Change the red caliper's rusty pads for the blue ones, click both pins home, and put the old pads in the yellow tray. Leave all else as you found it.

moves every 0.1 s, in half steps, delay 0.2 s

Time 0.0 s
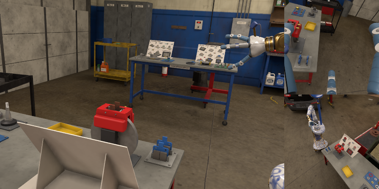C517 R595528523415527545551523583142t500418647i571541647m429541647e692502426

hold
R500498500t500506500i495497500m505497500
R500496500t500512500i490494500m510494500
Rt500511500i490494500m510494500
Rt500509499i491495499m509495499
Rt500506500i491495500m509495500
Rt500505500i490495500m510495500
Rt500506500i490494500m510494500
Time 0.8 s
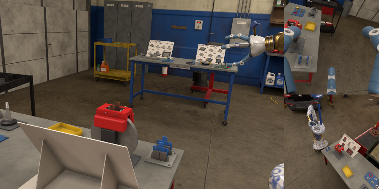C517 R595528523415527545551523583121t500431647i559534647m441534647e692502426

Rt500507500i490494500m510494500
R500492500t500508500i490494500m510494500e500494500
R500478500t500508500i490494500m510494500e500480500
R500464500t500508500i490494500m510494500e500466500
R500454500t500508500i490494500m510494500e498458499
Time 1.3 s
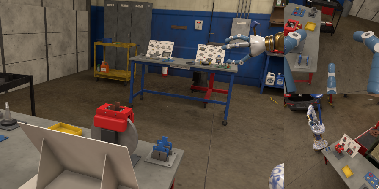C517 R595527523415527545551523583092t500441647i545526647m455526647e692501426

R500450500t500508500i489494500m511494500e498458499
R500454500t500510500i489494500m511494500e500458500
R500464500t500512500i489494500m511494500e502460501
R500482500t500512500i489494500m511494500e501470503
Rt500512500i495497500m505497500
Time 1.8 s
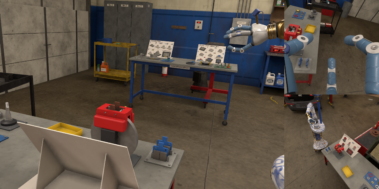C517 R595515523415527545551523583060t500454647i529517647m471517647e692491425

Rt500513500i495497500m505497500
Rt500513500
Rt500504498i493496497m507496497
Rt500501500i499499500m501499500
Rt500503499i497498499m503498499 B501498502
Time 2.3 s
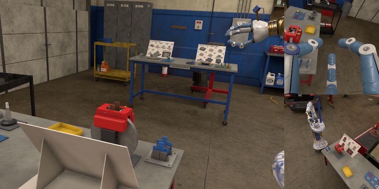C517 R595513523415527545551523583031t500474647i519511647m481511647e692487426

Rt500511497i490494495m510494495 B503493506
Rt500500501i502501500m498501500 B507488511
Rt500499501 B510482516
Rt500497502i507504503m493504503 B513476522
B516471527
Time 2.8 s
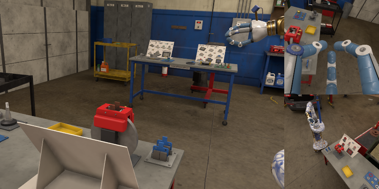C517 R594513525414527544550523584013t500482645i511507644m489507644e692487429

B520465532
B522460536
B525456540
B528452544
B530449547
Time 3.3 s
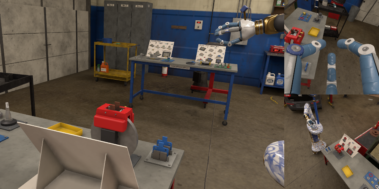C517 R583513535409527532539523589026t500479647i518510646m482510646e692487456

B531446550
B533443553
B534442554
B536439555
B536439556
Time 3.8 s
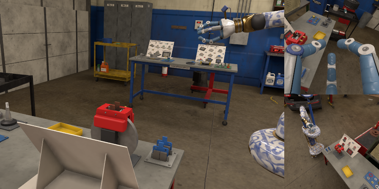C517 R567513548405527517523523595026t500479647i518510646m482510646e688487484

B536439557
B536439556
B536439556
B534442554
B533443552
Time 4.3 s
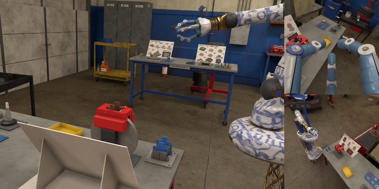C517 R543513558404527496502523597026t500479647i518510646m482510646e675487524

B532446550
B531448548
B528452544
B525455541
B522460537
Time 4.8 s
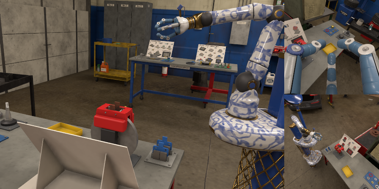C517 R519513564407527477483523596026t500479647i518510646m482510646e656487556

B520464533
B517470527
B514475523
B511480518
B508486512
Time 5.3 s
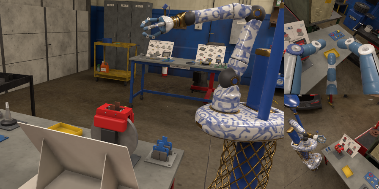C517 R502513565411527464470523593026t500479647i518510646m482510646e639487576

B504492507
B502495505
R503498499 B504488511
B509474523
B514462534
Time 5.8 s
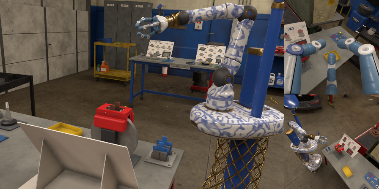C517 R497513564412527460466523591026t500479647i518510646m482510646e633487581

B518454541
B519452543
B517457539
B513466532
B508478520
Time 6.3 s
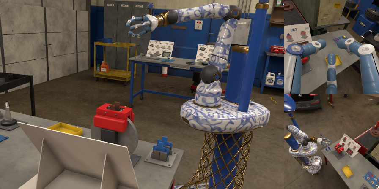C517 R485513565418527449454523586026t500479647i518510646m482510646e618487599

hold
hold
hold
hold
R514514493495498492500
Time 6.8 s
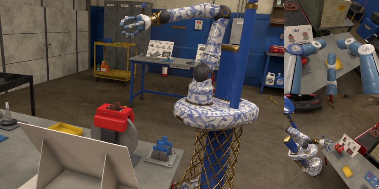C517 R479513563422527444449523583026t500479647i518510646m482510646e609487606

R533528483489498483500
R540542476485498476500
R539554470483496472500
R531562468481496471500
R525568466479496470500
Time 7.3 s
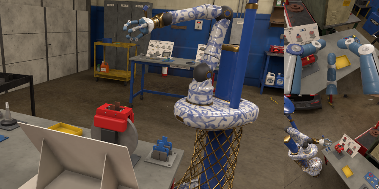C517 R485519560425531441451534580026t500479647i518511646m482510646e612488607

R516572468480494468500
R510576466480494468500
R504580464481496471500
R499580466481496471500
R497582465482496469500
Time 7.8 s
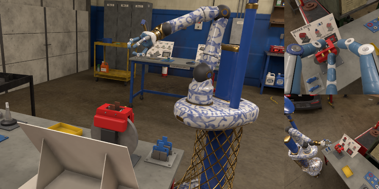C517 R491538551438539431462562569026t500479647i518511646m482510646e606486606

R495584463481496471500
R494586462479496470500
R491584463479496470500
R490584460481496471500
R493584460481496471500
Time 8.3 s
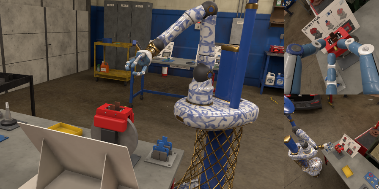C517 R491561540452540422481582554026t500479647i518511646m482510646e584484594

R496582459481496471500
R497576460481496471500
R499558468485498479500
R501542477488498485500
R502520487494498491500
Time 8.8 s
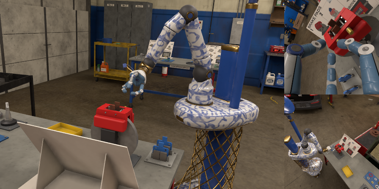C517 R490584529466536413505593537026t500479647i518511646m482510646e555492577

R501506496
hold
hold
R497516493500502500500
R494532487t500504498i496497498m504497498
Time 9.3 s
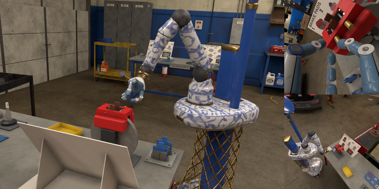C517 R490590526470534411511594532026t500479647i518511646m482510646e549497574

R492536483502504501500t500501500i499499500m501499500
R493530481t500503499i496498498m504498498
R494518480t500506498i492496497m508496497
R493510478t500499501i501501501m499501501
R493504478
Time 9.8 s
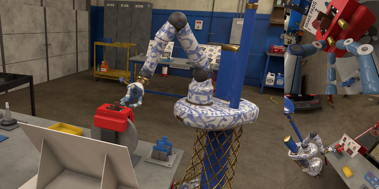C517 R488597521468535412512594533020t500482646i515509645m485509645e543502569

R494502480
R494500487
hold
hold
hold
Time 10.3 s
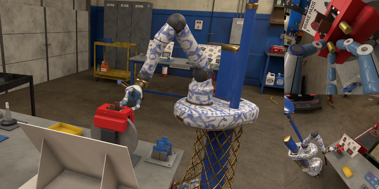C517 R486598517468535412512594533023t500480647i517510647m483510647e543503567

Rt500506500i496497500m504498500
hold
Rt500506500i496497500m504497500
Rt500506500i495498500m500499500
Rt500506500i495498500
Rt500504500i495498500
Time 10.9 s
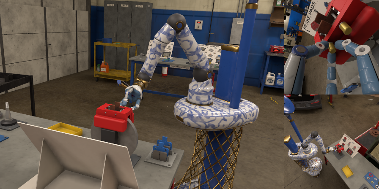C517 R487598517468535412512594533014t500486647i513507647m486508647e543503567

Rt500505497i494496496m508496496
Rt500512493i485491490m518490490
Rt500515490i482489486m522488486
Rt500514492m521489488
Ri482490488m520490488
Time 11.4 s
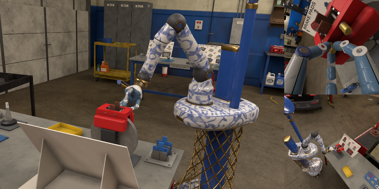C517 R486598516467535412512594533008t500490646i510506646m487507646e543503567

Rt500515491i480489486m523489486
Rt500513492i482490488m520490488
Rt500515491i480489486m523489486
Rt500517490i478488484m525487484
R503500509t500519488i475487481m527486481
R510500525
R513500539
R517498547
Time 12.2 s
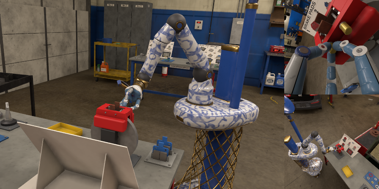C517 R487598517468534412512594532007t500491646i510505646m487507646e543503567

R518498550501500498500
R517500551
R516500549
R514498545
R511498531
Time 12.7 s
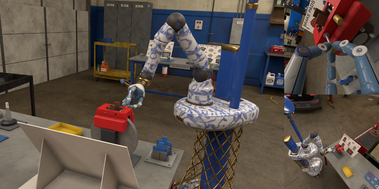C517 R490599526468535412512594532007t500491646i510505646m487507646e542502571

R506500513
R501500506t500513493i480492488m520489488
Rt500512493i481493488m520490488
hold
hold
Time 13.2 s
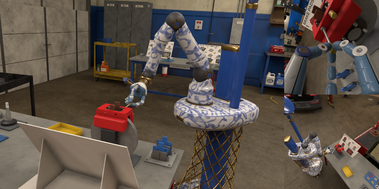C517 R493598533468535412512594533007t500491645i510505646m487507646e542501574

Rt500506497i490496495m510494495
Rt500500501i499500500m500499500
R500502500t500499500i501500500m499500500
Rt500499500i501501500m499501500
Rt500498499i501501499m499501499
Rt500497499i502501499m498501499
Rt500491500i506503500m494503500
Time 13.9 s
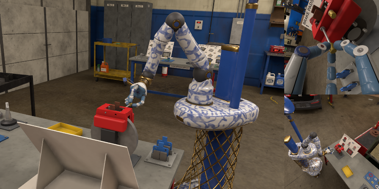C517 R493599533468535412512594533012t500489646i512506647m485509647e542501574

Ri505503500m495503500
Rt500494501m497502500
Rm501500500
Rm502499500
R500504500t500499500
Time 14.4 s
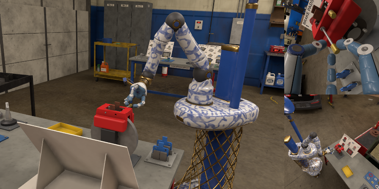C517 R493599533468535412512594533026t500480646i518510646m480512646e542501574

R500506500
R500506500
R501504503501496503500
R503502507502490504500
R502502511502486504500
R502502511504484505500
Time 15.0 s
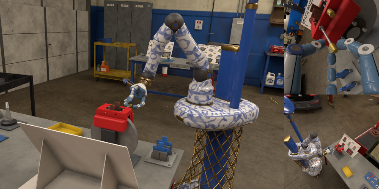C517 R493600533469535412511594533025t500479646i518510646m482511646e540502574

R502500511503482507500
R502500511503480507500
R502500511503482507500
R502500511504482505500
R501500513504482505500
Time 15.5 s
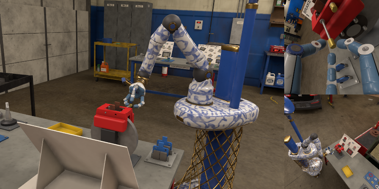C517 R494600536481536409500593537025t500479646i518510646m482511646e537504576

R498500518503484507500
R479496515502488504500
R448490502
R433488478e485518486
R437488450e491516473
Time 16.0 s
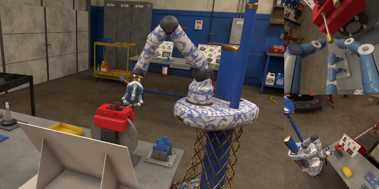C517 R493600540493538408490592539025t500479646i518510646m482511646e535506577

R452488438
R467490448
R482494469
R494496487
hold
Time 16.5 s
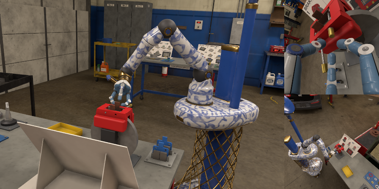C517 R478597529494538408490592539025t500479646i518510646m482511646e532510572

R500500500
hold
R498502492t500501500i499500500m502499500
R496504481t500505498i493497497m507496497
R494506477t500501499i498499499m502499499
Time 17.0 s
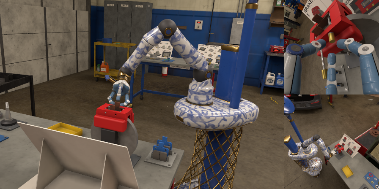C517 R477597527493538408490592539025t500479646i518510646m482511646e532510571

R494506480t500505498i494496497m506496497
R495504482t500498502i503502502m497502502
R495502482i503502502
R497500486m496502502
R499500494t500499500
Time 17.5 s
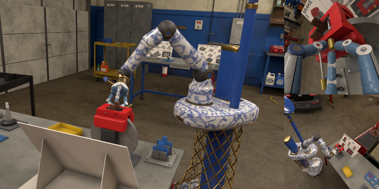C517 R476598522494538408490592539015t500483645i513507644m487508645e532512569

hold
Rm498502501
hold
Rt500505500i496498500m503499501
hold
Rt500505500i496498500m504499500
Rt500505500i496498500m501500500
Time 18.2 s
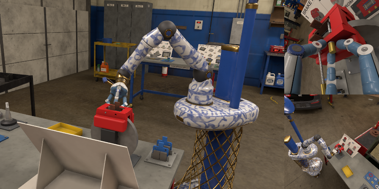C517 R475599520493538408490592539021t500481647i516509646m484508646e532512569

Rt500505500i496498500
Rt500505500i500499500
Rt500504498i495496497m508497497
Rt500511493i485491490m518491490
Rt500518488i476486482m526485482
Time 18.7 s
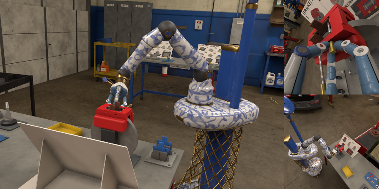C517 R475599520493538408490592539013t500488647i512508647m485508647e532512569

Rt500520487i474486481m526485481
Rm525486482
Rt500518489m525487482
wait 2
R505500515
R511500531
R515500543500500500500
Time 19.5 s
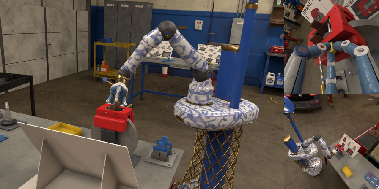C517 R475599520493538408490592539008t500490645i511506646m488505646e532512569

R516498549
R517498551
R517498551500500500500
R514498548m525489482
R511498541
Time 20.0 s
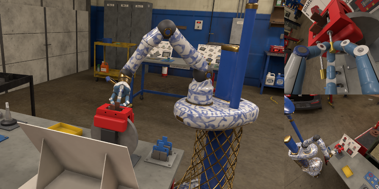C517 R478599528493538408490592538008t500489646i512506646m488505646e532510572

R509500523
R503500509
hold
hold
hold
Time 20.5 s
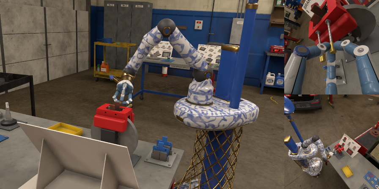C517 R481599536492538408490592538008t500490645i511506646m489506646e532509576

hold
hold
R501500498
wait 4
R502500501
hold
hold
hold
Rt500509495i486493492m514494492
Rt500499500i499500500m501500500
Ri501500500m499500500
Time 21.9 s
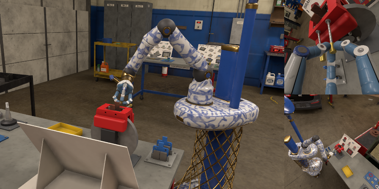C517 R481599536493538408490592538008t500490645i511506646m489506646e532509576

R500500500t500499500i501501500m499500500
Rt500499499i501501499m499501499
Rt500498499i502501499m499501499
Rt500493500i505503500m496503499
Rt500493501i505503501m496503500
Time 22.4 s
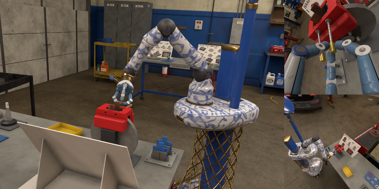C517 R481599536493538408490592538014t500487645i514508646m486507646e532509576

hold
Ri501500501
R500502500t500499501
R500504500t500499501
R500506500
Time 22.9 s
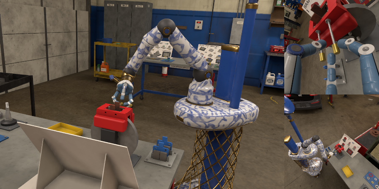C517 R481599536493538408490592538025t500480646i518511647m482510646e532509576

R500506500
R504506512e495506497
R509504530
R498490537498508499500
R475468531499518497500
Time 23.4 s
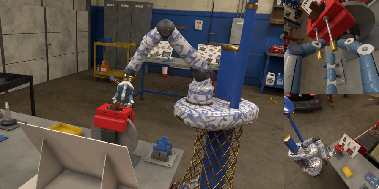C517 R482601538493538408490592538026t500479647i518510647m482510646e530511575

R455450525501528496500
R444440521502534494500
R440440518502534494500
R440440516501536496500
R439442510499536494500
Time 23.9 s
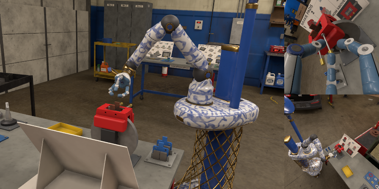C517 R471589546474539412502592540026t500479647i518510647m482510646e536504579

R441442502499536494500
R442446498501538496500
R444450494501538496500
R446452488502538494500
R448456485502538494500
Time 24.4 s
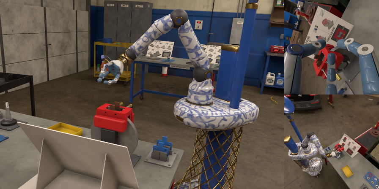C517 R454574548448541425520591536025t500479647i518510647m482510646e546497579

R451456480501538496500
R454462475502536497500
R458466470503536495500e522496474
R463470466502538494500
R467474462502538494500
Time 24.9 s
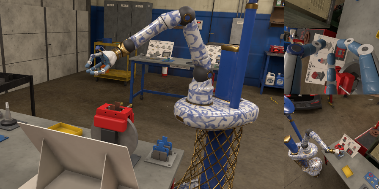C517 R439563544429545446536589527025t500479647i518510647m482510646e554493576

R474480459502538494500
R483490460503534495500e495504497
R491490458502530497500e484502525
R495486463500528500500e479502525
R506498461501528496500
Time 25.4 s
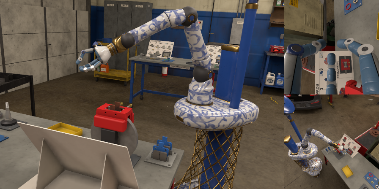C517 R432558534418550473548587514026t500479647i518510647m482510646e556494571

R516506450501532496500
R533518445502534494500
R547526447501534496500
R559532453501532496500
R572540456502528497500
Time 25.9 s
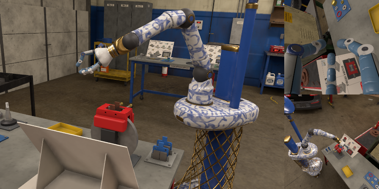C517 R437560522416554498554584499026t500479647i518510647m482510646e553496568

R579546463502524497500
R583550468501522496500
R583548475501518496500
R586550482502514497500
R586552485501512498500
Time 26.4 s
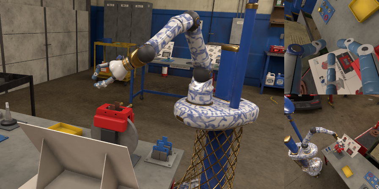C517 R458571512419556518555583486026t500479647i518510647m482510646e557499557

R586550485501512498500
R573542488502512497500
R553532492501508496500
R531520496499504497500
hold
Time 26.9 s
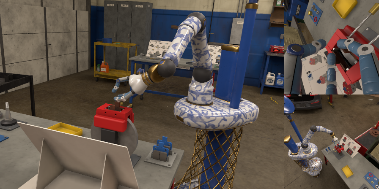C517 R480584509423557527554582481026t500479647i518510647m482510646e562500550

R502502501
hold
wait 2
R494510501t500501499i499500499
R489518502502500501500t500504499i495497498m504498499
R486520503t500501500i499500500m501500500
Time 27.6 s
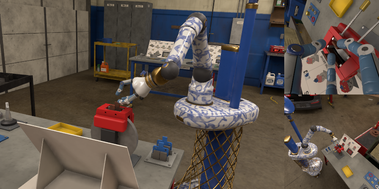C517 R482585508423558528554582480026t500479647i518510647m482510646e563501549

R489516502t500502499i497498499m503499499
R491514503t500499501i501501501m500500501
R491512503
Rt500499501
hold
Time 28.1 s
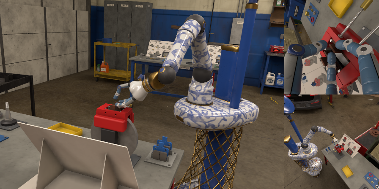C517 R479590509423557528554582481020t500482646i515509646m484509646e561503546

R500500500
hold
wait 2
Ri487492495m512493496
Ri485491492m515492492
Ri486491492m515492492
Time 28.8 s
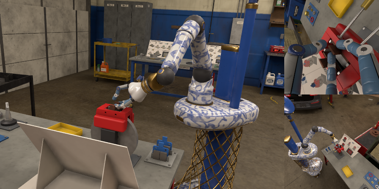C517 R478591509423557528554582481022t500481647i516509647m483509647e561504546

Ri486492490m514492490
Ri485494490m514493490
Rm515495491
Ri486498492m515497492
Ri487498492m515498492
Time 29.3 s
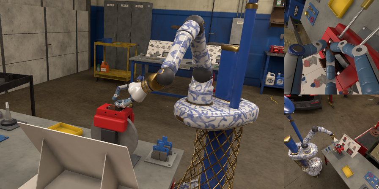C517 R478591509423557528554582481007t500481647i507501642m492501642e561504546

hold
hold
R500496500
R500492500
R500480500
R500464500
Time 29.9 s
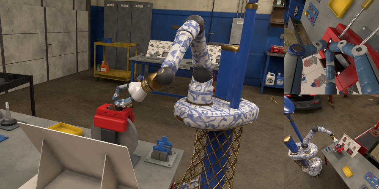C517 R478591509423557528554582481007t500481647i507500641m492501642e561504546

R502446501
R502436501
R498430503
R489430510501496498500
R464442526500486500500
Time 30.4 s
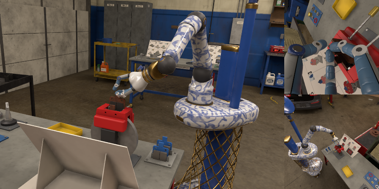C517 R478578509423557528554582481007t500481647i507500641m492501642e563500551

R439458546500476500500
R423484555500472500500
R418508556500472500500
R416528552499472502500
R418538552499474502500
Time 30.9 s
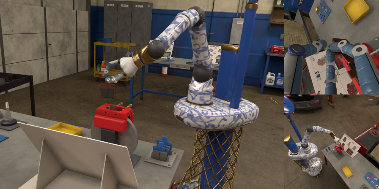C517 R464568519420558514557581491007t500481647i507500641m492501642e564493563

R421544551500474500500
R422550550499474502500
R425554549499474502500
R428558548500474500500
R428562551501474498500
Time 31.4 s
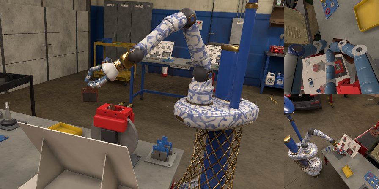C517 R441579532418557494557582505007t500481647i508500641m492501642e554496567

R429562549498474499500
R428562548498474499500
R429560549497472501500
R432562549497472501500
R432560553497472501500
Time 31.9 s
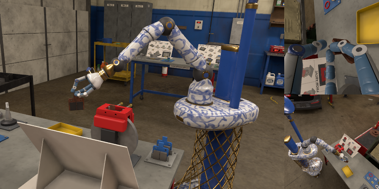C517 R422597545423559476556581519007t500481647i508500641m492501642e532507584

R434562553499472502500
R435562556496470502500
R437562557496470502500
R440562559497470501500
R454550549497476501500
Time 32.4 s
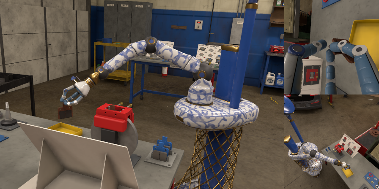C517 R404614559432559456549581533007t500481647i508500641m492501642e515535612

R469538537499484502500
R485520519499492502500
R497506505
R500500500499500502500
R500498500
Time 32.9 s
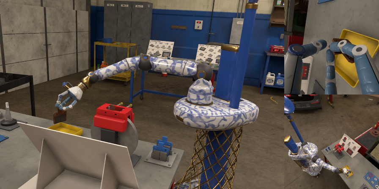C517 R395624569440558445543581539007t500481647i508500641m492502642e509562617

hold
hold
hold
R499524502
R498550503
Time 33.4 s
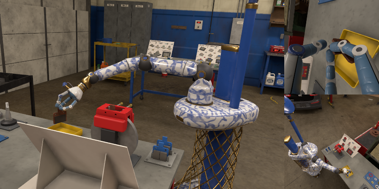C517 R395624569440558445542582539007t500481647i508500641m492502642e509563617

R499558502
R501552503
R502540501
R501526498501500503500
R505512492509500508500
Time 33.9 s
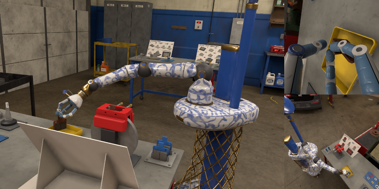C517 R395637569440558445542582539007t500481647i508500641m492502642e508572615

R513508487518500516500
R518508480525500521500
R521510478527500525500
R520512480529500526500
R519512482529500526500
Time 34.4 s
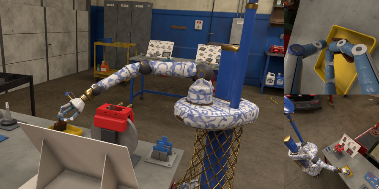C517 R397639566432556453531580551007t500481647i508498640m492499641e509569618

R520514480527500525500
R518514480527500525500e492478468
R516516482529500526500
R516516482527502525500
R512514486522502521500
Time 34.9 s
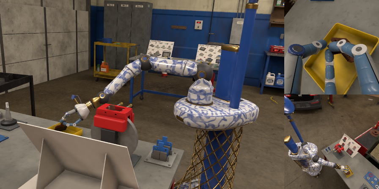C517 R402643561419549466512569571007t500481647i508498640m492499641e509562615

R508510491516500515500
R505506496
hold
R501500498
hold
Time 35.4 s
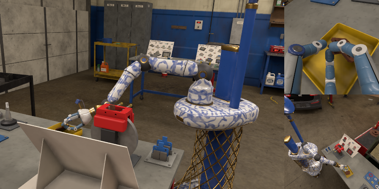C517 R405645559413541473504559581007t500481647i508498641m492500642e507561608

Ri491498495m510498495
R501498498i496500498m504500498
R502494497i501500500m499500500
R508484491t500498500i501501500m499501500
R514474485t500497500i501501500m499501500
R517466485499502502500t500497500i502501500m499501500
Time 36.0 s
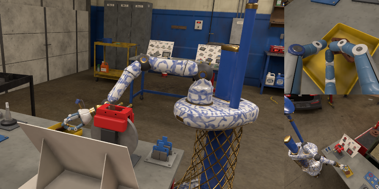C517 R405645558413542474504559580009t500481647i509499641m490501643e507561608

R521460483496506499500t500499500i505504502m495504501
R530442476492514497500i506507504m494506503
R539426470488520497500t500501500i506508504m494507503
R545418465483522496500i505507504m496506503
R545418465482524495500m497504502
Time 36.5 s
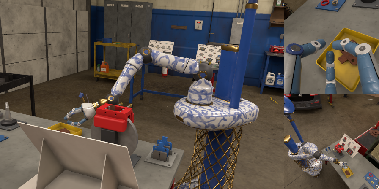C517 R412632552411541478510563577018t500478647i514504644m486505644e509549605

R548418460482524495500i502503501
R548420455483524496500
R548420452483526496500
R550424449481526497500
R552428446481524497500
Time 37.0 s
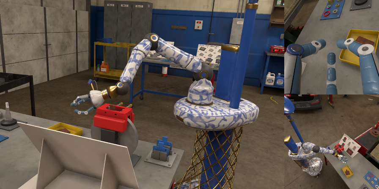C517 R424610542409541491528574561025t500479647i518510646m482510647e515529598

R553432444482526495500
R555434441482526495500
R557438439482526495500
R560442437481528497500
R564450434479530496500
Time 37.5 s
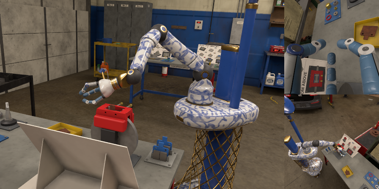C517 R439591527410544504542582539025t500479647i518510646m482510647e523517586

R567460434480528494500
R571468434480528494500
R574482434479530496500
R577496438479530496500e506522437
R578512443479528496500e503528440
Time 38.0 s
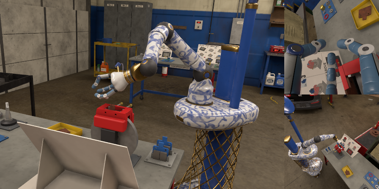C517 R458579510415550518552585510025t500479647i518510646m482510647e529513572

R574526453481526497500
R562528464485520497500
R544524476489514498500
R520514491
R506504499498502499500
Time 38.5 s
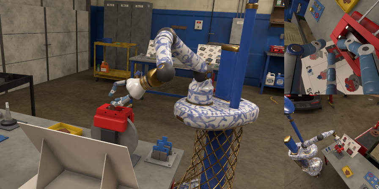C517 R477585497422556528554583483025t500479647i518510646m482510647e531520557

R500500500
hold
R497502501t500502500i499499500m501500500
R492508505t500504498i496498498m504498498
R487514508499502497500t500502500i499499500m501500500
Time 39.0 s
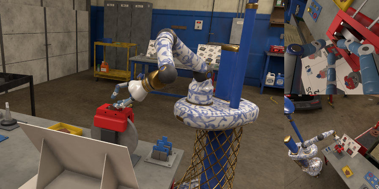C517 R479586497423557529554582481025t500479647i518510646m482510647e531521555

R486516507
R487516506
R490514505
R491512503
R493506503
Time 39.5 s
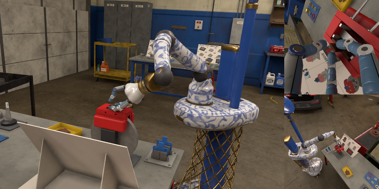C517 R475590498424558529555581480022t500481647i517509646m484510646e529523555

hold
hold
hold
Ri488493496m512493495
Ri485492492m515491492
Ri485492492m514491492
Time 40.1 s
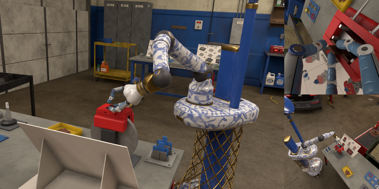C517 R474591499424558529555581480022t500481647i517509646m484510646e528523556

Ri486492490m514492490
Ri486494490m514493490
Ri486496491m514495491
Rm513497492
Ri486498492
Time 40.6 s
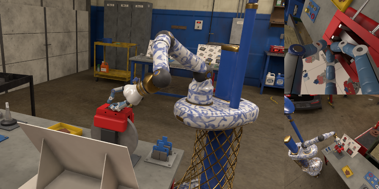C517 R474591499424558529555581480007t500481647i508501642m492501641e528523556

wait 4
R502498501
hold
hold
R500482500
R500464500
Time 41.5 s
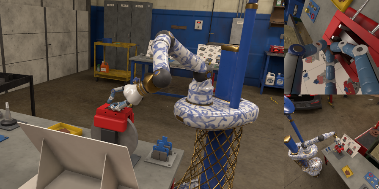C517 R474591499424558529555581480007t500481647i508501641m492501641e528523556

R502444501
R501430503
R498426503
R490430508500496500500e510476521
R468438527502490501500e501472546
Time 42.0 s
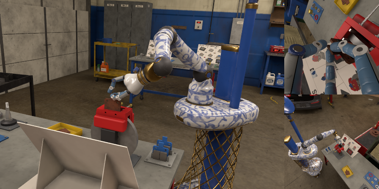C517 R474576499424558529555581480007t500481647i508501641m492501641e532516559

R443450547501482503500
R429476561499476502500
R426502566500472500500
R429526566500470500500
R432544568500468500500e488498588
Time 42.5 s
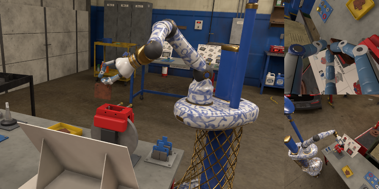C517 R461566510420558517557581489007t500481647i508501641m492501641e532510572

R436554566500468500500e483508584
R437560564498470499500
R439562560498470499500
R439564560500470500500
R439564560500472500500
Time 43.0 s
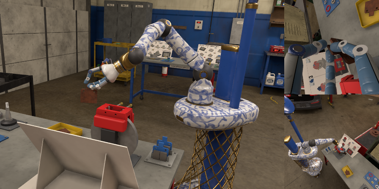C517 R442579527419558494558581505007t500481647i508501641m492501641e529510595

R437564559498472499500
R437562559497472501500
R436562561497472501500e475562560
R437560559498472499500
R436560558500472500500
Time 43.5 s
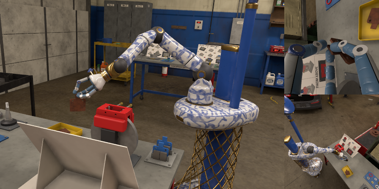C517 R425597543423558473554582520007t500481647i508501641m492501641e523520612

R435560560499474502500
R432558561497474501500
R430554559497474501500
R435548556499476502500
R448542547500480500500
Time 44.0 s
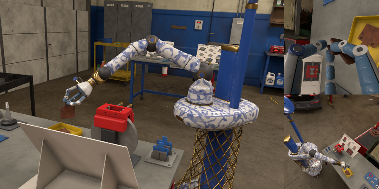C517 R407613559433558453547582533007t500481647i508501641m492501641e516533613

R463532531500486500500
R481516514
R495504504501498503500
hold
hold
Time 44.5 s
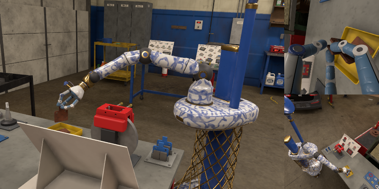C517 R397622568440558444542582539007t500481647i508501641m492501641e509550607

hold
hold
R489516510500510500500
R479536517500518500500
R481552514500514500500
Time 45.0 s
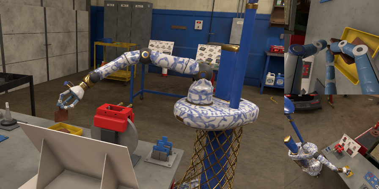C517 R397623568439557445542582539007t500481647i508501641m492501641e509551607

R488556507500510500500
R496548502
R500536500
R501524498503500502500
R504516493507500507500
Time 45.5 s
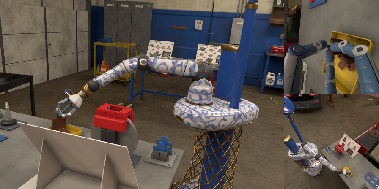C517 R393636571435558451546582534007t500481647i508501641m492501641e507561606

R510512488516500513500
R516512482524500518500
R520516477530500520500t500502499i487501493
R521518475530500520500t500503499i487502494m513501494
R518518476530500520500t500504499m512502495
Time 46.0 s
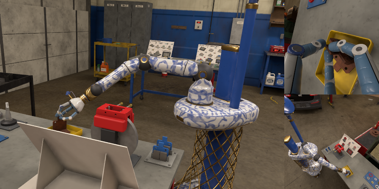C517 R395639568428556459537581546009t500479648i508498640m492497640e508561610

R514516483531500522500m512503495e513564535
R512516482530500524500
R513516480530500524500
R512518482528500523500
R512520482528500523500
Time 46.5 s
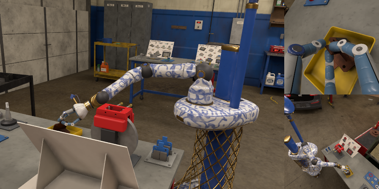C517 R400642562417550475522570568009t500479648i508498640m492499640e511575622

R510516485523500520500
R508510488515500514500
R503504495507500507500
R501502498
hold
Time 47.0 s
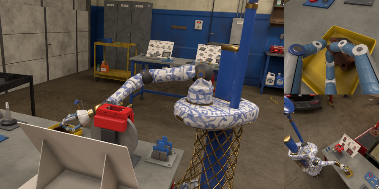C517 R402645559410540484511557581008t500480647i508500641m492501641e511584620

Rm513498493
Rt500501500i491498495m509498495
R501498498i496500499m503500499
R502496497t500499500i500501500m499500500
R507484490i501501500m499501500
R514474483t500497500i502501500m499501500
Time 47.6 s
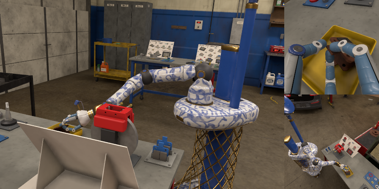C517 R402646559410540484511557581008t500480648i508500641m491501641e511584619

R525468483502500494500t500497500i502501500
R535462490505498489500i503502501m499501500
R556454498507498478500i505505503m496504503
R575448506509498468500t500501500i506506504m494506504e508388524
R586450515512498463500t500501499i506506503m494506503e518380524
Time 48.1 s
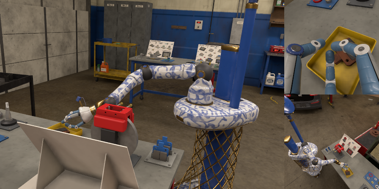C517 R408638555411543484513555582013t500477648i510502642m489502642e511576621

R587456524511498462500t500501499i504505502m496505502e524386518
R591462529512498460500m497503501e532388514
R592466531512498460500i502502501m498502501e537398512
R596472529510496459500e538414511
R596476525509496461500e537430510
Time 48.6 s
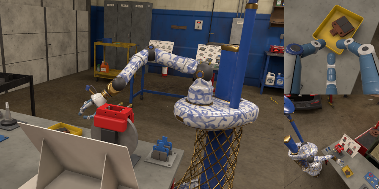C517 R431626560430570488526542587025t500478647i517510646m483509646e516546628

R599480520511498462500e534444510
R603486515510498463500e529460510
R605492504509496465500e523468508
R603496496506496468500e518476502
R602500486505498470500e511482498
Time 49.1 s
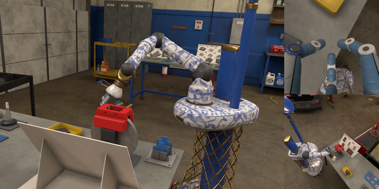C517 R459620566457590493534523591027t500478647i518510646m481510646e527528631

R602502476506498473500e502488489
R600504467506498476500e495490482
R600508460504498479500e490492475
R596510453502498482500e486496467
R593512446504498483500e480500458
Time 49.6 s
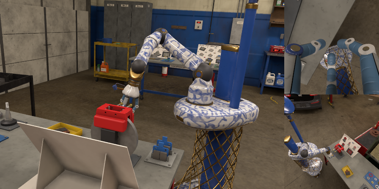C517 R488620561481598497536510593027t500478647i518510646m481510646e529522630

R589514441503498485500e476502449
R586514437500498488500e473504442
R581514434501500491500e472506434
R578514432501500491500e473508425
R576514428500500493500e476512420
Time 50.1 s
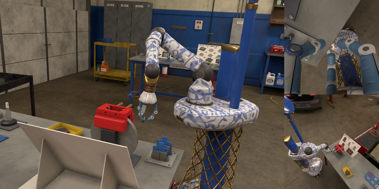C517 R514624546493600499535503594027t500478647i518510646m482510646e524521617

R574514431499500494500e480514420
R560512444499498494500
R542508461
R523504479
hold
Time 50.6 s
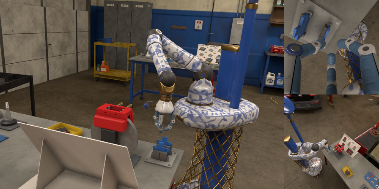C517 R534628527499600501534500594027t500478647i518510646m482510646e518524596

hold
hold
hold
hold
hold
R498502499
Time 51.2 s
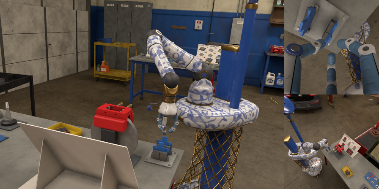C517 R537628525500600500534500594027t500478647i518510646m482510646e518524592

hold
hold
hold
R500512500t500502500i499499500m502499500
R499526497t500506498i493496497m508496497
R501528496t500502499i498499499m502499499
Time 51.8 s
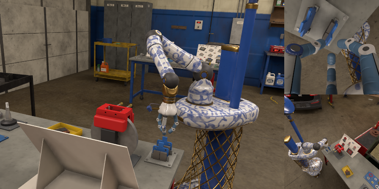C517 R537629525500600500534500594027t500478647i518510646m482510646e517525592

R501526498t500506498i492496497m507496497
R500522500t500498501i503502502m497502502
R500518500
R500510500
hold
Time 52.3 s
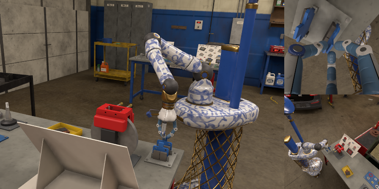C517 R537636524500600500534500594017t500482645i514508645m486508645e515528589

R500500500
hold
Rt500502500i498499500m502499500
Rt500504500i496498500m504498500
Rt500504500m504497500
Rt500504500i496497500m504497500
Rt500504500i496497500m505497500
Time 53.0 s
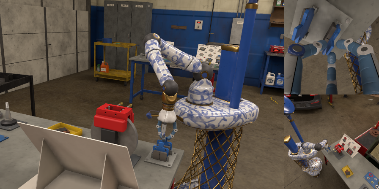C517 R537637524500600500534500594020t500482646i516509647m485509647e515529588

Rt500504500i496497500m505498500
Rt500504500i495498500m505497500
Rt500499500i495497500m501499500
Rt500509496i489493493m511493493
Rt500518489i479487483m522486482
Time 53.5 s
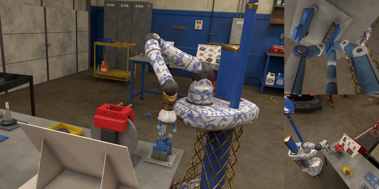C517 R537637524500600500534500594008t500487647i510506647m491506647e515529588

R500496500t500526483i474483475m529482474
R500478500i474484476m527484475e502494511
R500458500500502500500m527484476
R498446499500508500500
R495438497500516500500t500524485
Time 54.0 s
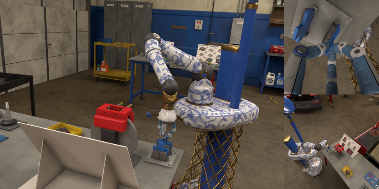C517 R537635524500600500534500594000t500489646i505504644m495504645e515528589

R491426492501534498500
R486416488501552498500e530458517
R481410485500558500500e532458514
R478412483500558500500e535458509
R474416481500558500500e535460501
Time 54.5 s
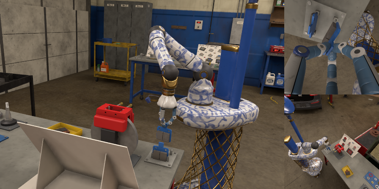C517 R535616522500600500557500582000t500489645i505504644m495504645e522518594

R473420480500558500500e532466495
R468424479500558500500
R467430478500558500500
R463434476500560500500
R460442477502558501500
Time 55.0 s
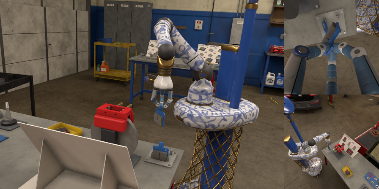C517 R527594517501600500592500539000t500489645i505504644m495504645e531507595

R458448477502558501500
R457452479499560502500
R455458480499558502500
R454464479500558500500e498506470
R452472478500558500500e492510468
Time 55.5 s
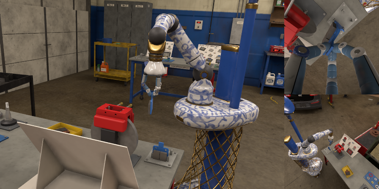C517 R516578511501600500598499482000t500489645i505504644m495504645e537502588

R451476480501558503500e495510468
R453480481501558503500
R453484484499558502500
R450490484499558502500
R450494484501560503500
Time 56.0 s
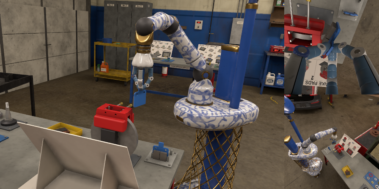C517 R502571506501600501573500432000t500489645i505504644m495504645e535505579

R450496484501560503500
R451498487499558502500
R452504490499558502500
R453506488499558502500
R453506488499558502500
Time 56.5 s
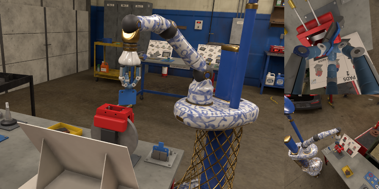C517 R488570502502600501524500403000t500489645i505504644m495504645e532511569

R454508489501556503500
R462508492502546501500
R474504495500530500500
R487502498499516502500
hold
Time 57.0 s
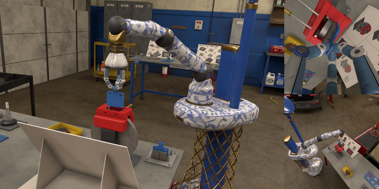C517 R476572499502600501472502404000t500489645i505504644m495504645e528521559

hold
hold
R500500500
R501504498503500499500
R501506498
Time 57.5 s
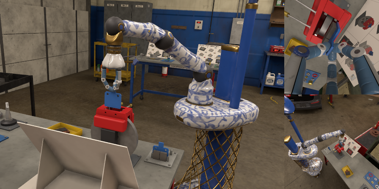C517 R474573498501600501465501406000t500489645i505504644m495504645e528523558

R501508498
R500508500
R500506500
R499504497
R499500497
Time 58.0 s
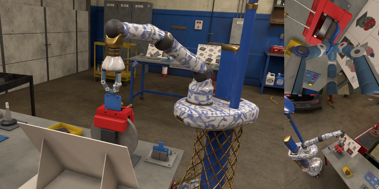C517 R474575498501600502465502406000t500489645i505504644m495504645e527524557

R499500497
R499502497
R501506498
R502508501
hold
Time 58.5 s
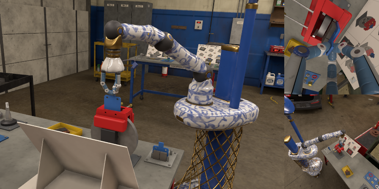C517 R474577497501600502465502406000t500489645i505504644m495504645e527525556

R500500500
hold
hold
hold
R502516501
R502534501
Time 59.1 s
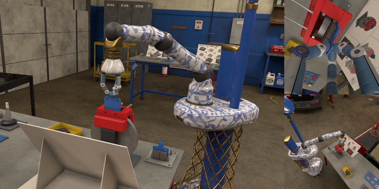C517 R474578497501600502465502406000t500489645i505504644m495504645e527525557

R499540502
R499538502
R502536501
R502532501
R499524502
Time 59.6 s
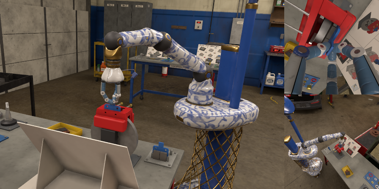C517 R474588498501600502465502406000t500489645i505504644m495504645e526525559

R499514502
R502504501
hold
hold
R500504500t500518489i480487484m521487483
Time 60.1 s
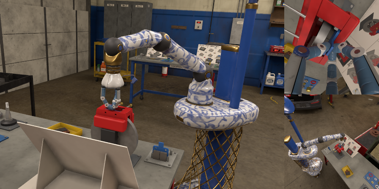C517 R474592498501600502465502406000t500489645i505504644m495504645e525526560

Rt500506497i493495495m508495495
R500502500t500499500i501500500m499500500
R500500500t500499500i501501500m499501500
R500498500t500499500i501501500m499501500
R500492500t500498500i501501500m499501500
R500476500t500495500i506503500m494503500
R503458499t500490500i509504501m491504501
R506444499501496503500t500493500i509504501m491504501
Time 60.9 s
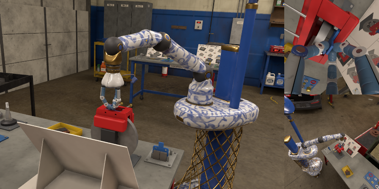C517 R474591498501600502465502406007t500485646i508506645m492506645e525526560

R509442497501490506500t500497500m493503501
R517452492501484513500i504501501
R527466489502478518500
R531470489501474520500
R529470488501472520500
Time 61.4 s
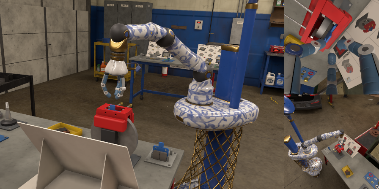C517 R477578496494600502474501403026t500478646i518510646m482511646e529520560

R529470488503472521500
R529472488503474521500
R529472488501474520500
R529472488501472520500
R529472488501474520500
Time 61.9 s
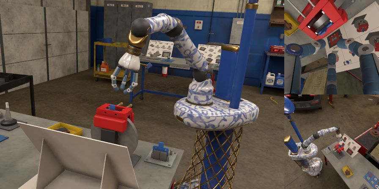C517 R484570493474596500500500400026t500478646i518510647m482511646e538508564

R531472489501474520500
R529472488501474520500e530474520
R529472488501474520500
R527472489501474520500
R528474490502474518500
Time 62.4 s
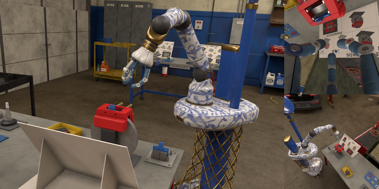C517 R492562489456589492526504403026t500478646i518510647m482511646e548499569

R522480493503480514500
R513486494501486510500
R507492497
R503496499499498502500
hold
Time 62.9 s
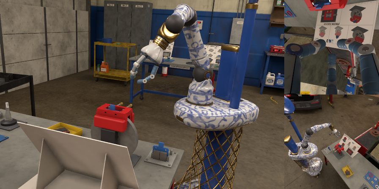C517 R497556486446583484542510410026t500478646i518510647m482511646e556493573

hold
hold
R498504496502498501500
R494514487501492506500
R490530475501482513500
R492546461502470518500e500504481
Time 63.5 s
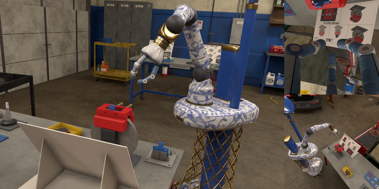C517 R497557485445582483544511411026t500478646i518510647m482511646e556493573

R500562450504460519500e505504474
R515580441506448520500e502508471
R534598436509434520500e503512466
R552608438511422519500e507512459
R554594447514416523500e512510460
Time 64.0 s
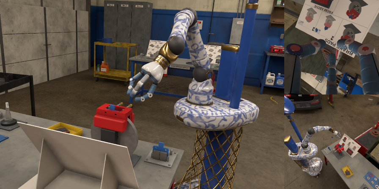C517 R497574472442573465570524433027t500478646i518510647m482511646e555495567

R551578462519414526500e518510462
R555578481524414525500e521510461
R568586506533412519500e522510462
R572594540543416511500e525510466
R567598573549420506500e526510467
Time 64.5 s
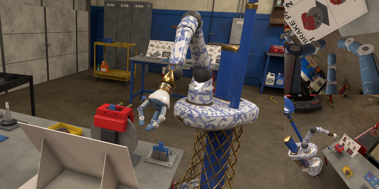C517 R513599461465573441587548508027t500478646i518510647m482511646e559499556

R556592601554430502500e530508469
R543576617557440501500e531506470
R527556623557448501500
R514538617553458499500
R505524601546470499500
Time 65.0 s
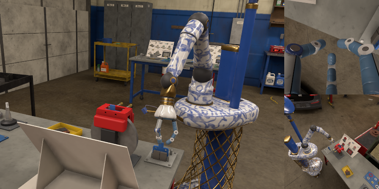C517 R530623486496595468555529579027t500478646i518510647m482511646e565501548

R500512577533480500500
R499504549523488501500
R497500522512494500500
hold
hold
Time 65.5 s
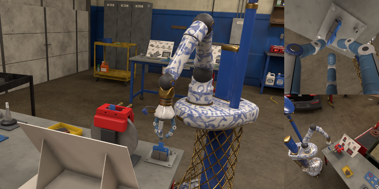C517 R531627508500600499535501594027t500478646i518510647m482511646e570501544

R500500500
Rt500499500i499500500
R500510500t500501500i497499499m502499499
R501526503t500506498i491495496m508495496
R499534504502500501500t500501500i497499499m502498499
R498532503t500505498i492496497m507495497
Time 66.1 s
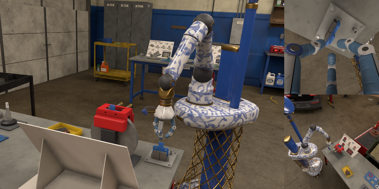C517 R531628508500600500535500594026t500478646i518510647m482511646e570502543

R500528500t500497501i504502502m496502502
R500526500t500499501
R500518500
Ri503502501
hold
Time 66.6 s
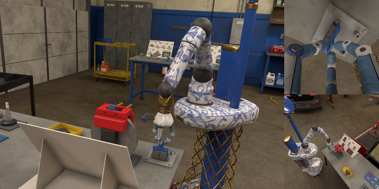C517 R531637509500600501535500594019t500481646i514508645m485509645e567507539

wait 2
Rt500504500i496498500m503498500
hold
Rt500504500i496497500m503498500
Rt500504500i496497500m504498500
Rt500504500i496497500
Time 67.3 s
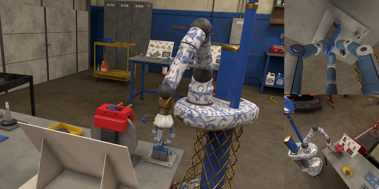C517 R531638509500600500535500594018t500483646i515509647m484509646e567507538

Rt500504500i496497500m504498500
Rt500504501i501500500m504498501
Rt500499500m504498500
Rm504497500
Rm505496499
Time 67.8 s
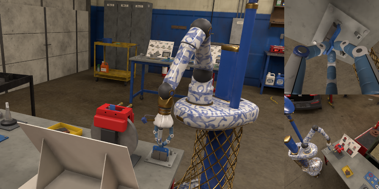C517 R531638509500600500535500594009t500488647i511506647m489507647e567507538

Rm505496500
Rt500501500i499500500m502498499
Rt500512495i486492492m514491491
Rt500521488i474486482m524485479
Rt500526483i471483475m529481472
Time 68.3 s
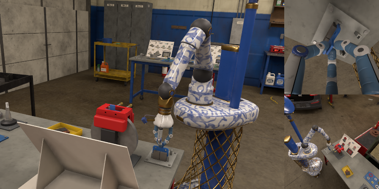C517 R531638509500600500535500594008t500486647i512507647m493505648e567507538

Ri474484477m527482474
R499484502t500524484m527482474
R500464500i474484478
R499446502
R496436502
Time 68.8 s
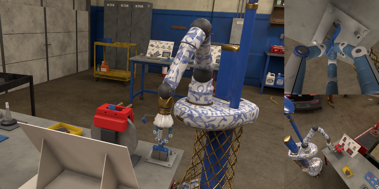C517 R531637509500600501535500594000t500489646i506504644m496504645e567507539

R489422502501500498500
R481408504
R474402507
R471402507
R468402508
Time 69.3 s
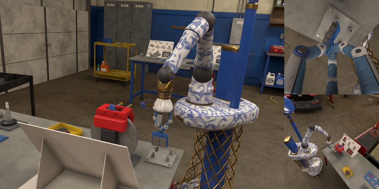C517 R528617510500600500534500594000t500489646i506504644m496504645e573498549

R463402509
R455404511
R448410509
R441416507
R432422506
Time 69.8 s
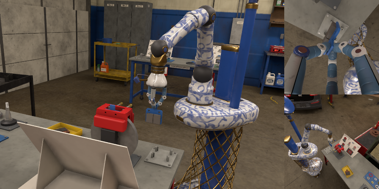C517 R519590512500600500534500594000t500489645i506504644m496504645e575491560

R422438502
R411454497
R403474491
R402494486
R416506483
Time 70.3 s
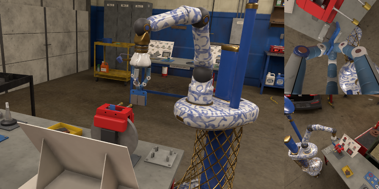C517 R496570513501600501535499594000t500489645i506504644m496504645e562498554

R438510486
R462508492
hold
hold
R502498501
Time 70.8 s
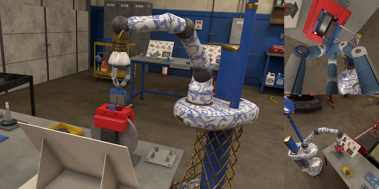C517 R478572510501600501534499594000t500489645i506504644m496504645e550508548

hold
R500498500497500501500
R502502501496502502500
R502506504495506504500
R501508503496506502500
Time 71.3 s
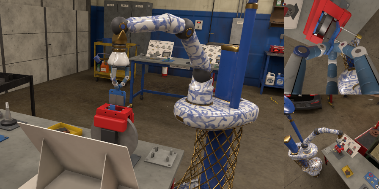C517 R478573509501600500534500594000t500489645i506504644m496504645e550508549

R502508501
R500508500
R500506500
R501504503
R503502507
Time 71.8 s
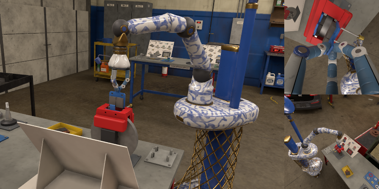C517 R478575510499600498537503593000t500489645i506504644m496504645e551506549

R503500507
R501502503
R498504499
R498504496
R499504497
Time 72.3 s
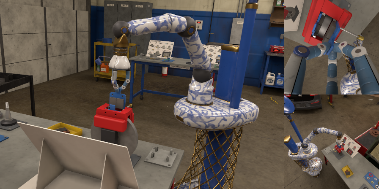C517 R478577511499600498537503593000t500489645i506504644m496504645e552506550

R501508498
R500506500
R500502500
hold
hold
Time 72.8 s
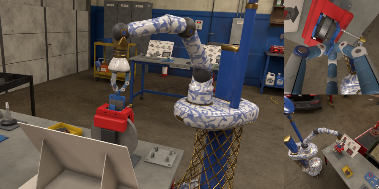C517 R478579510499600498537502593000t500489645i506504644m496504645e551507549

R500514500
R500530500
R500538500
R500538500
R502534501
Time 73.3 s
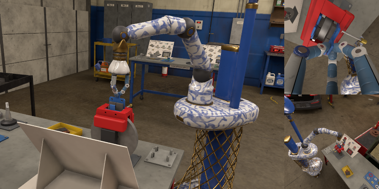C517 R478582510499600498537502593000t500489645i506504644m496504645e551507548

R500528500
R500520500
R502514501
hold
hold
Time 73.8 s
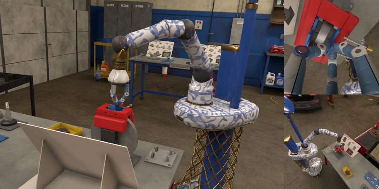C517 R478592510499600498537502593000t500489645i506504644m496504645e550509547

hold
R500504500t500518489i480488484m522486482
Rt500506497i493495496m508495495
Rt500499500i501500500m499500500
R500502500t500499500i501501500m499501500
R500498500t500499500i501501500m499501500
R500492500t500498499i501501499m498501499
R500476500t500494500i505502500m494503500
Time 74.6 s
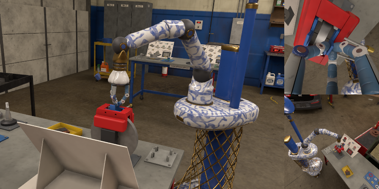C517 R478592510499600498537503593004t500487646i508505645m495506646e550509547

R501462503497498501500t500491500i508504501m487505500
R498466511486496503500t500493501i508504502
R496474517476494504500t500497501
R496478524469492504500i503501501m497501501
R496482528466490504500i502501501
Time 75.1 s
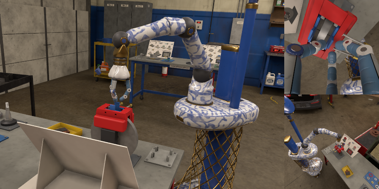C517 R478586511498600493536507593022t500479646i515509645m484510646e552506550

R498486532467490507500
R497490534467490507500
R496494538467490507500
R497498541467492507500
R500502543466492509500
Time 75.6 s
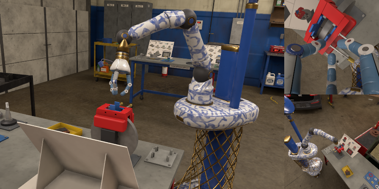C517 R477582518494593463526537589027t500478647i518511647m481511647e554496566

R500506543467492510500
R500510543467492510500
R500514543467492510500
R502518544467492510500
R503520543467492510500
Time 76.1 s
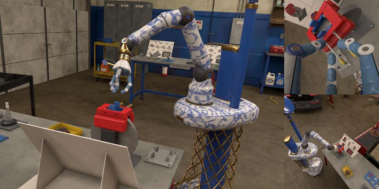C517 R477582528491576435516565574027t500478647i518511647m481511647e553493579

R505524539467492510500
R505528537466494511500
R505532532466494511500
R509534527466494511500
R511538524468496513500
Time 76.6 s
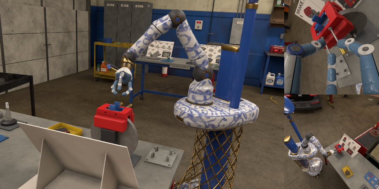C517 R478588539489551415504586551027t500478647i518511647m481511647e543498587

R512540518468496513500
R513542509468496513500
R513542502468498513500
R513536499475498510500
R509524497481498507500
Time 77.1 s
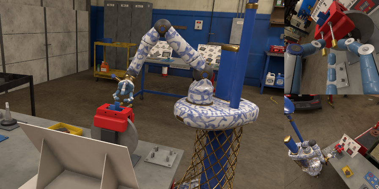C517 R481597544488521403491597522027t500478647i518511647m481511647e527512596

R506512499
hold
R501500498
hold
hold
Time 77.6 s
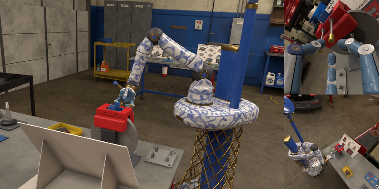C517 R483602544488506401485599507027t500478647i518511647m481511647e519522600

hold
R495498490500498500500
R491498480
R493498478
R495496482
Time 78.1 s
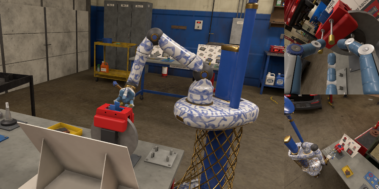C517 R482602542489506401485599507027t500478647i518511647m481511647e519522599

R495496485
R495498485
R497500491
hold
hold
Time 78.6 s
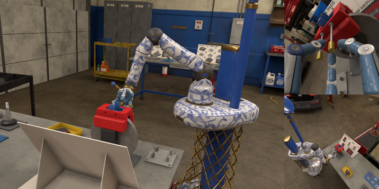C517 R481602538489506401485599507027t500478647i518511647m481511647e519522597

Rt500503500i498498500m502498500
Rt500505500i496497500m504497500
Rt500505500i495497500m504497500
Rt500505500i495497500m505497500
Rt500505500i495497500m505497500
Rt500505500i495497500m505497500
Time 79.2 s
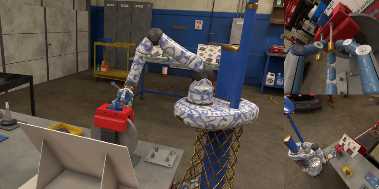C517 R481602538489506401485599507018t500483647i515508647m485508647e519522597

Rt500506500i495497500m501500500
Rt500505498i494497497m506497497
Rt500512493i484491489m517490489
Rt500515490i481488485m521487485
Ri482489487m520488487
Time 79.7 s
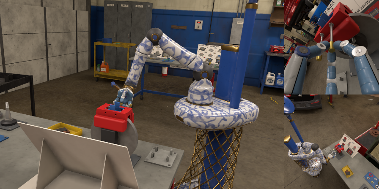C517 R481602538489506401485599507010t500488647i511506648m487507647e519522597

Rt500514492
Rm519490488
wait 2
R501492498507500497500
R501486498512500496500
R501484498515502495500
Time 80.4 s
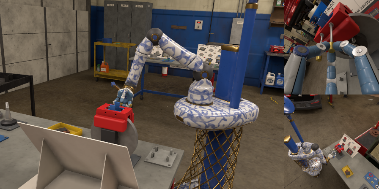C517 R481602538488506401485599507008t500488646i510506646m488506646e519522597

R501486496515502495500
R499492487
R498496482
R494498480
R494500480
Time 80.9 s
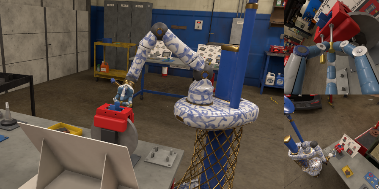C517 R481599536488517402489598518008t500488646i510506646m488506646e524515594

R493500486
R489498491
R493498486t500515492i482488488m521489487
R494500477t500517491i480487486m524487484
R489500469t500518489i478485483m526486481
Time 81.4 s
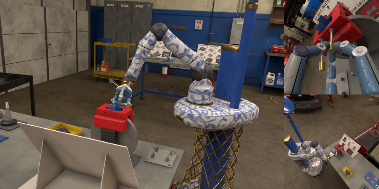C517 R479599532488517402489598518008t500488646i509506646m488506646e524515592

R489498466t500519489i477484482m527486480
R486498460t500519489i477485482m527486481
R485500454
R485498457
R486498460
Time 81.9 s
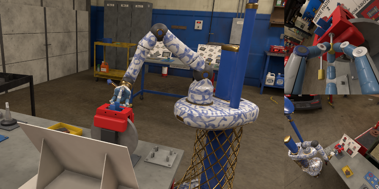C517 R477599527488517402489598518007t500490645i508507645m487506646e524516590

R489498466
R490498472
Ri478482482
R494500484
hold
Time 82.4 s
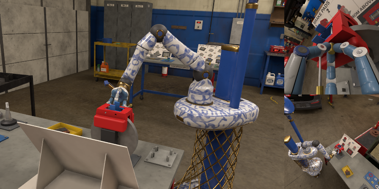C517 R475599520488517402489598519007t500490645i507508645m487506646e523517587

hold
R498500492t500509495i488491492m515492492
R500500500t500501500i499500500m501500500
R501500503t500499500i501500500m499500500
R501498506t500499500i501501500m499501500
R501496520t500498499i501501499m499501499
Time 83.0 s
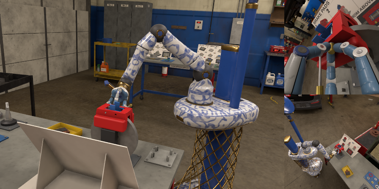C517 R475599520488517402489598519009t500489645i508508646m486506647e523517587

R505494537t500498499i501501499m499501499
R511494553498504496500t500493500i507502500m496503499
R518498560496510495500t500493501i508502501m497503500
R532504564494514494500t500494501i507501501
R547510564491518492500t500497501i504500501
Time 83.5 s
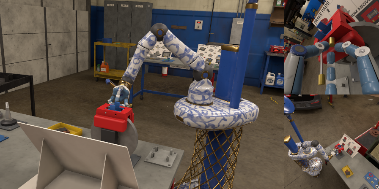C517 R476598528487517402490598518016t500485645i511510645m483508646e524515590

R563516543489520491500t500498501
R571520523489520491500
R559516505493516493500i501500500
R541512496494510494500
R522506495
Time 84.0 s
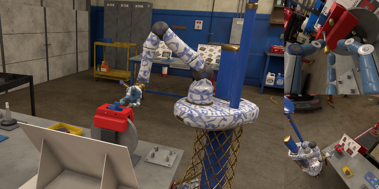C517 R491601541468510406501599510026t500479647i518511646m481510646e525514599

hold
hold
R500500500500500500500
hold
R499500497
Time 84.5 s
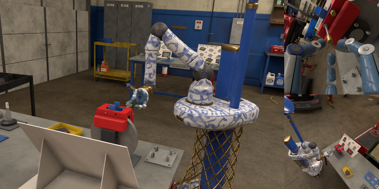C517 R495602541466509406503600509026t500479647i518511646m481510646e525514599

R497500486
R494500477
R492500476
R494498480
R495498482
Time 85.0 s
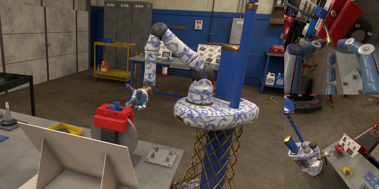C517 R494602537466509406503600509027t500479647i518511646m481510646e525515598

R495498485
R497498491
hold
hold
hold
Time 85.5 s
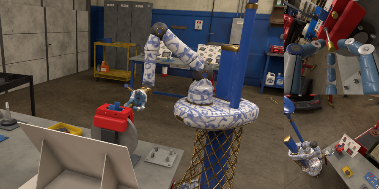C517 R493602534466509406503600509027t500479647i518511646m481510646e525514595

Rt500505500i496497500m504498500
hold
Rt500505500m504498500
Rt500505500i496498500m504498500
Rt500505500i496498500m504498500
Rt500505500i496498500m504498500
Ri496497500m504498500
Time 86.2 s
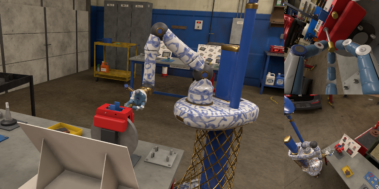C517 R493602534466509406503600509016t500485647i514508646m485508646e525514595

Rt500504498i495497497m505497497
Rt500512493i485491490m515491490
Rt500519488i477487482m524487482
Rt500521487i475486481m525486481
Rt500519488
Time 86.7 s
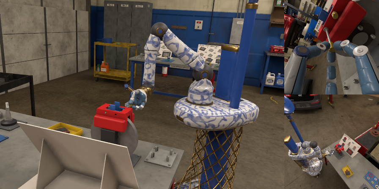C517 R493602533466509406503600509009t500489646i511506646m488506646e525514595

hold
Rm525487482
hold
R500496500503500499500
R500490500507500497500
R500486500513500494500
R499484497516500494500
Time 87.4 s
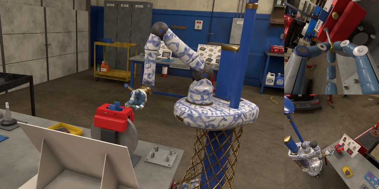C517 R493601533466511407504599510007t500490645i511506646m489506646e525514595

R498486492512500496500
R493492486
R490498482
R491500480
R495500482
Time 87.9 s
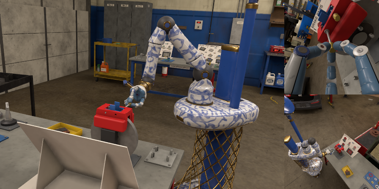C517 R492598531466520408507598519007t500490645i511506646m489506646e532506592

R500500486
R500500486
R495498482
R490498475
R490498472
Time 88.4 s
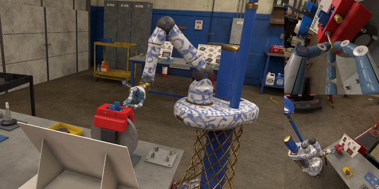C517 R491599527466520408507598519007t500490645i511506646m489506646e532506590

R487498465t500517490
R485500457
R485500457
R486500460
R487498465
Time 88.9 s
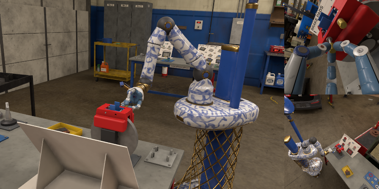C517 R488598521467521408507598519007t500490645i510506645m489507645e532507587

R489498469
R493500478
R495500482
hold
R494500484
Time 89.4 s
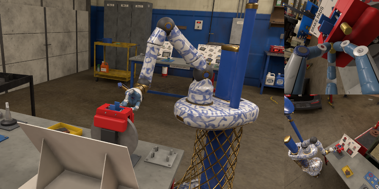C517 R486598516466521408508598519007t500491645i510507645m489507645e531508585

hold
R496500488t500509495i487492492m513492492
R499500497t500499500i499500500m501500500
R502498501i501500500m499500500
R501498503t500499500i501500500m499501500
R504496512t500498500i501500500m499501500
R510494525t500497500i501501500m498501500
R514486538t500490501i507504500m492504500
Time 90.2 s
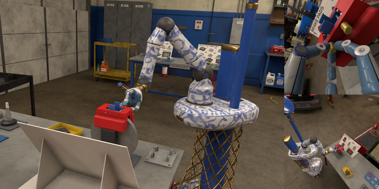C517 R487598516467521408507598519012t500489645i513508646m487508646e531507585

R517476544t500484501i513507500m488507500
R517466547t500481501i516509501m484509501
R518458553t500482501i516509501m485509501
R517460547t500488500i511506500
R513470535
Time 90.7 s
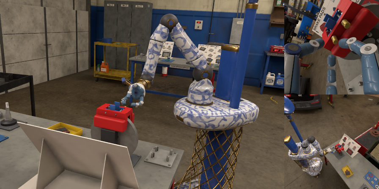C517 R490593527466521408507598519039t500472646i523514646m476514646e537502590

R507482522
Rt500499500
hold
R500500500
hold
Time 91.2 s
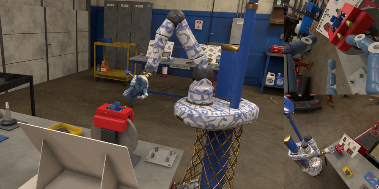C517 R494586535466521408507598519063t500461646i534520646m466520647e545497594

hold
hold
hold
hold
hold
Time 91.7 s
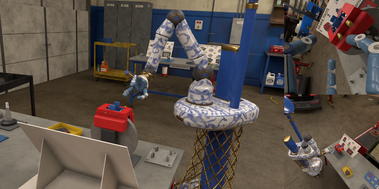C517 R494586535466520408507598519063t500460646i534520646m466520647e544497594

hold
hold
hold
hold
hold
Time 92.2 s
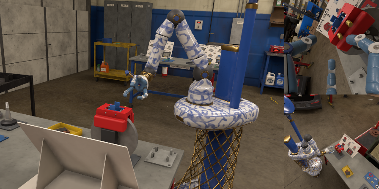C517 R494586535466520408507598519063t500460646i534520646m466520647e544497594

done
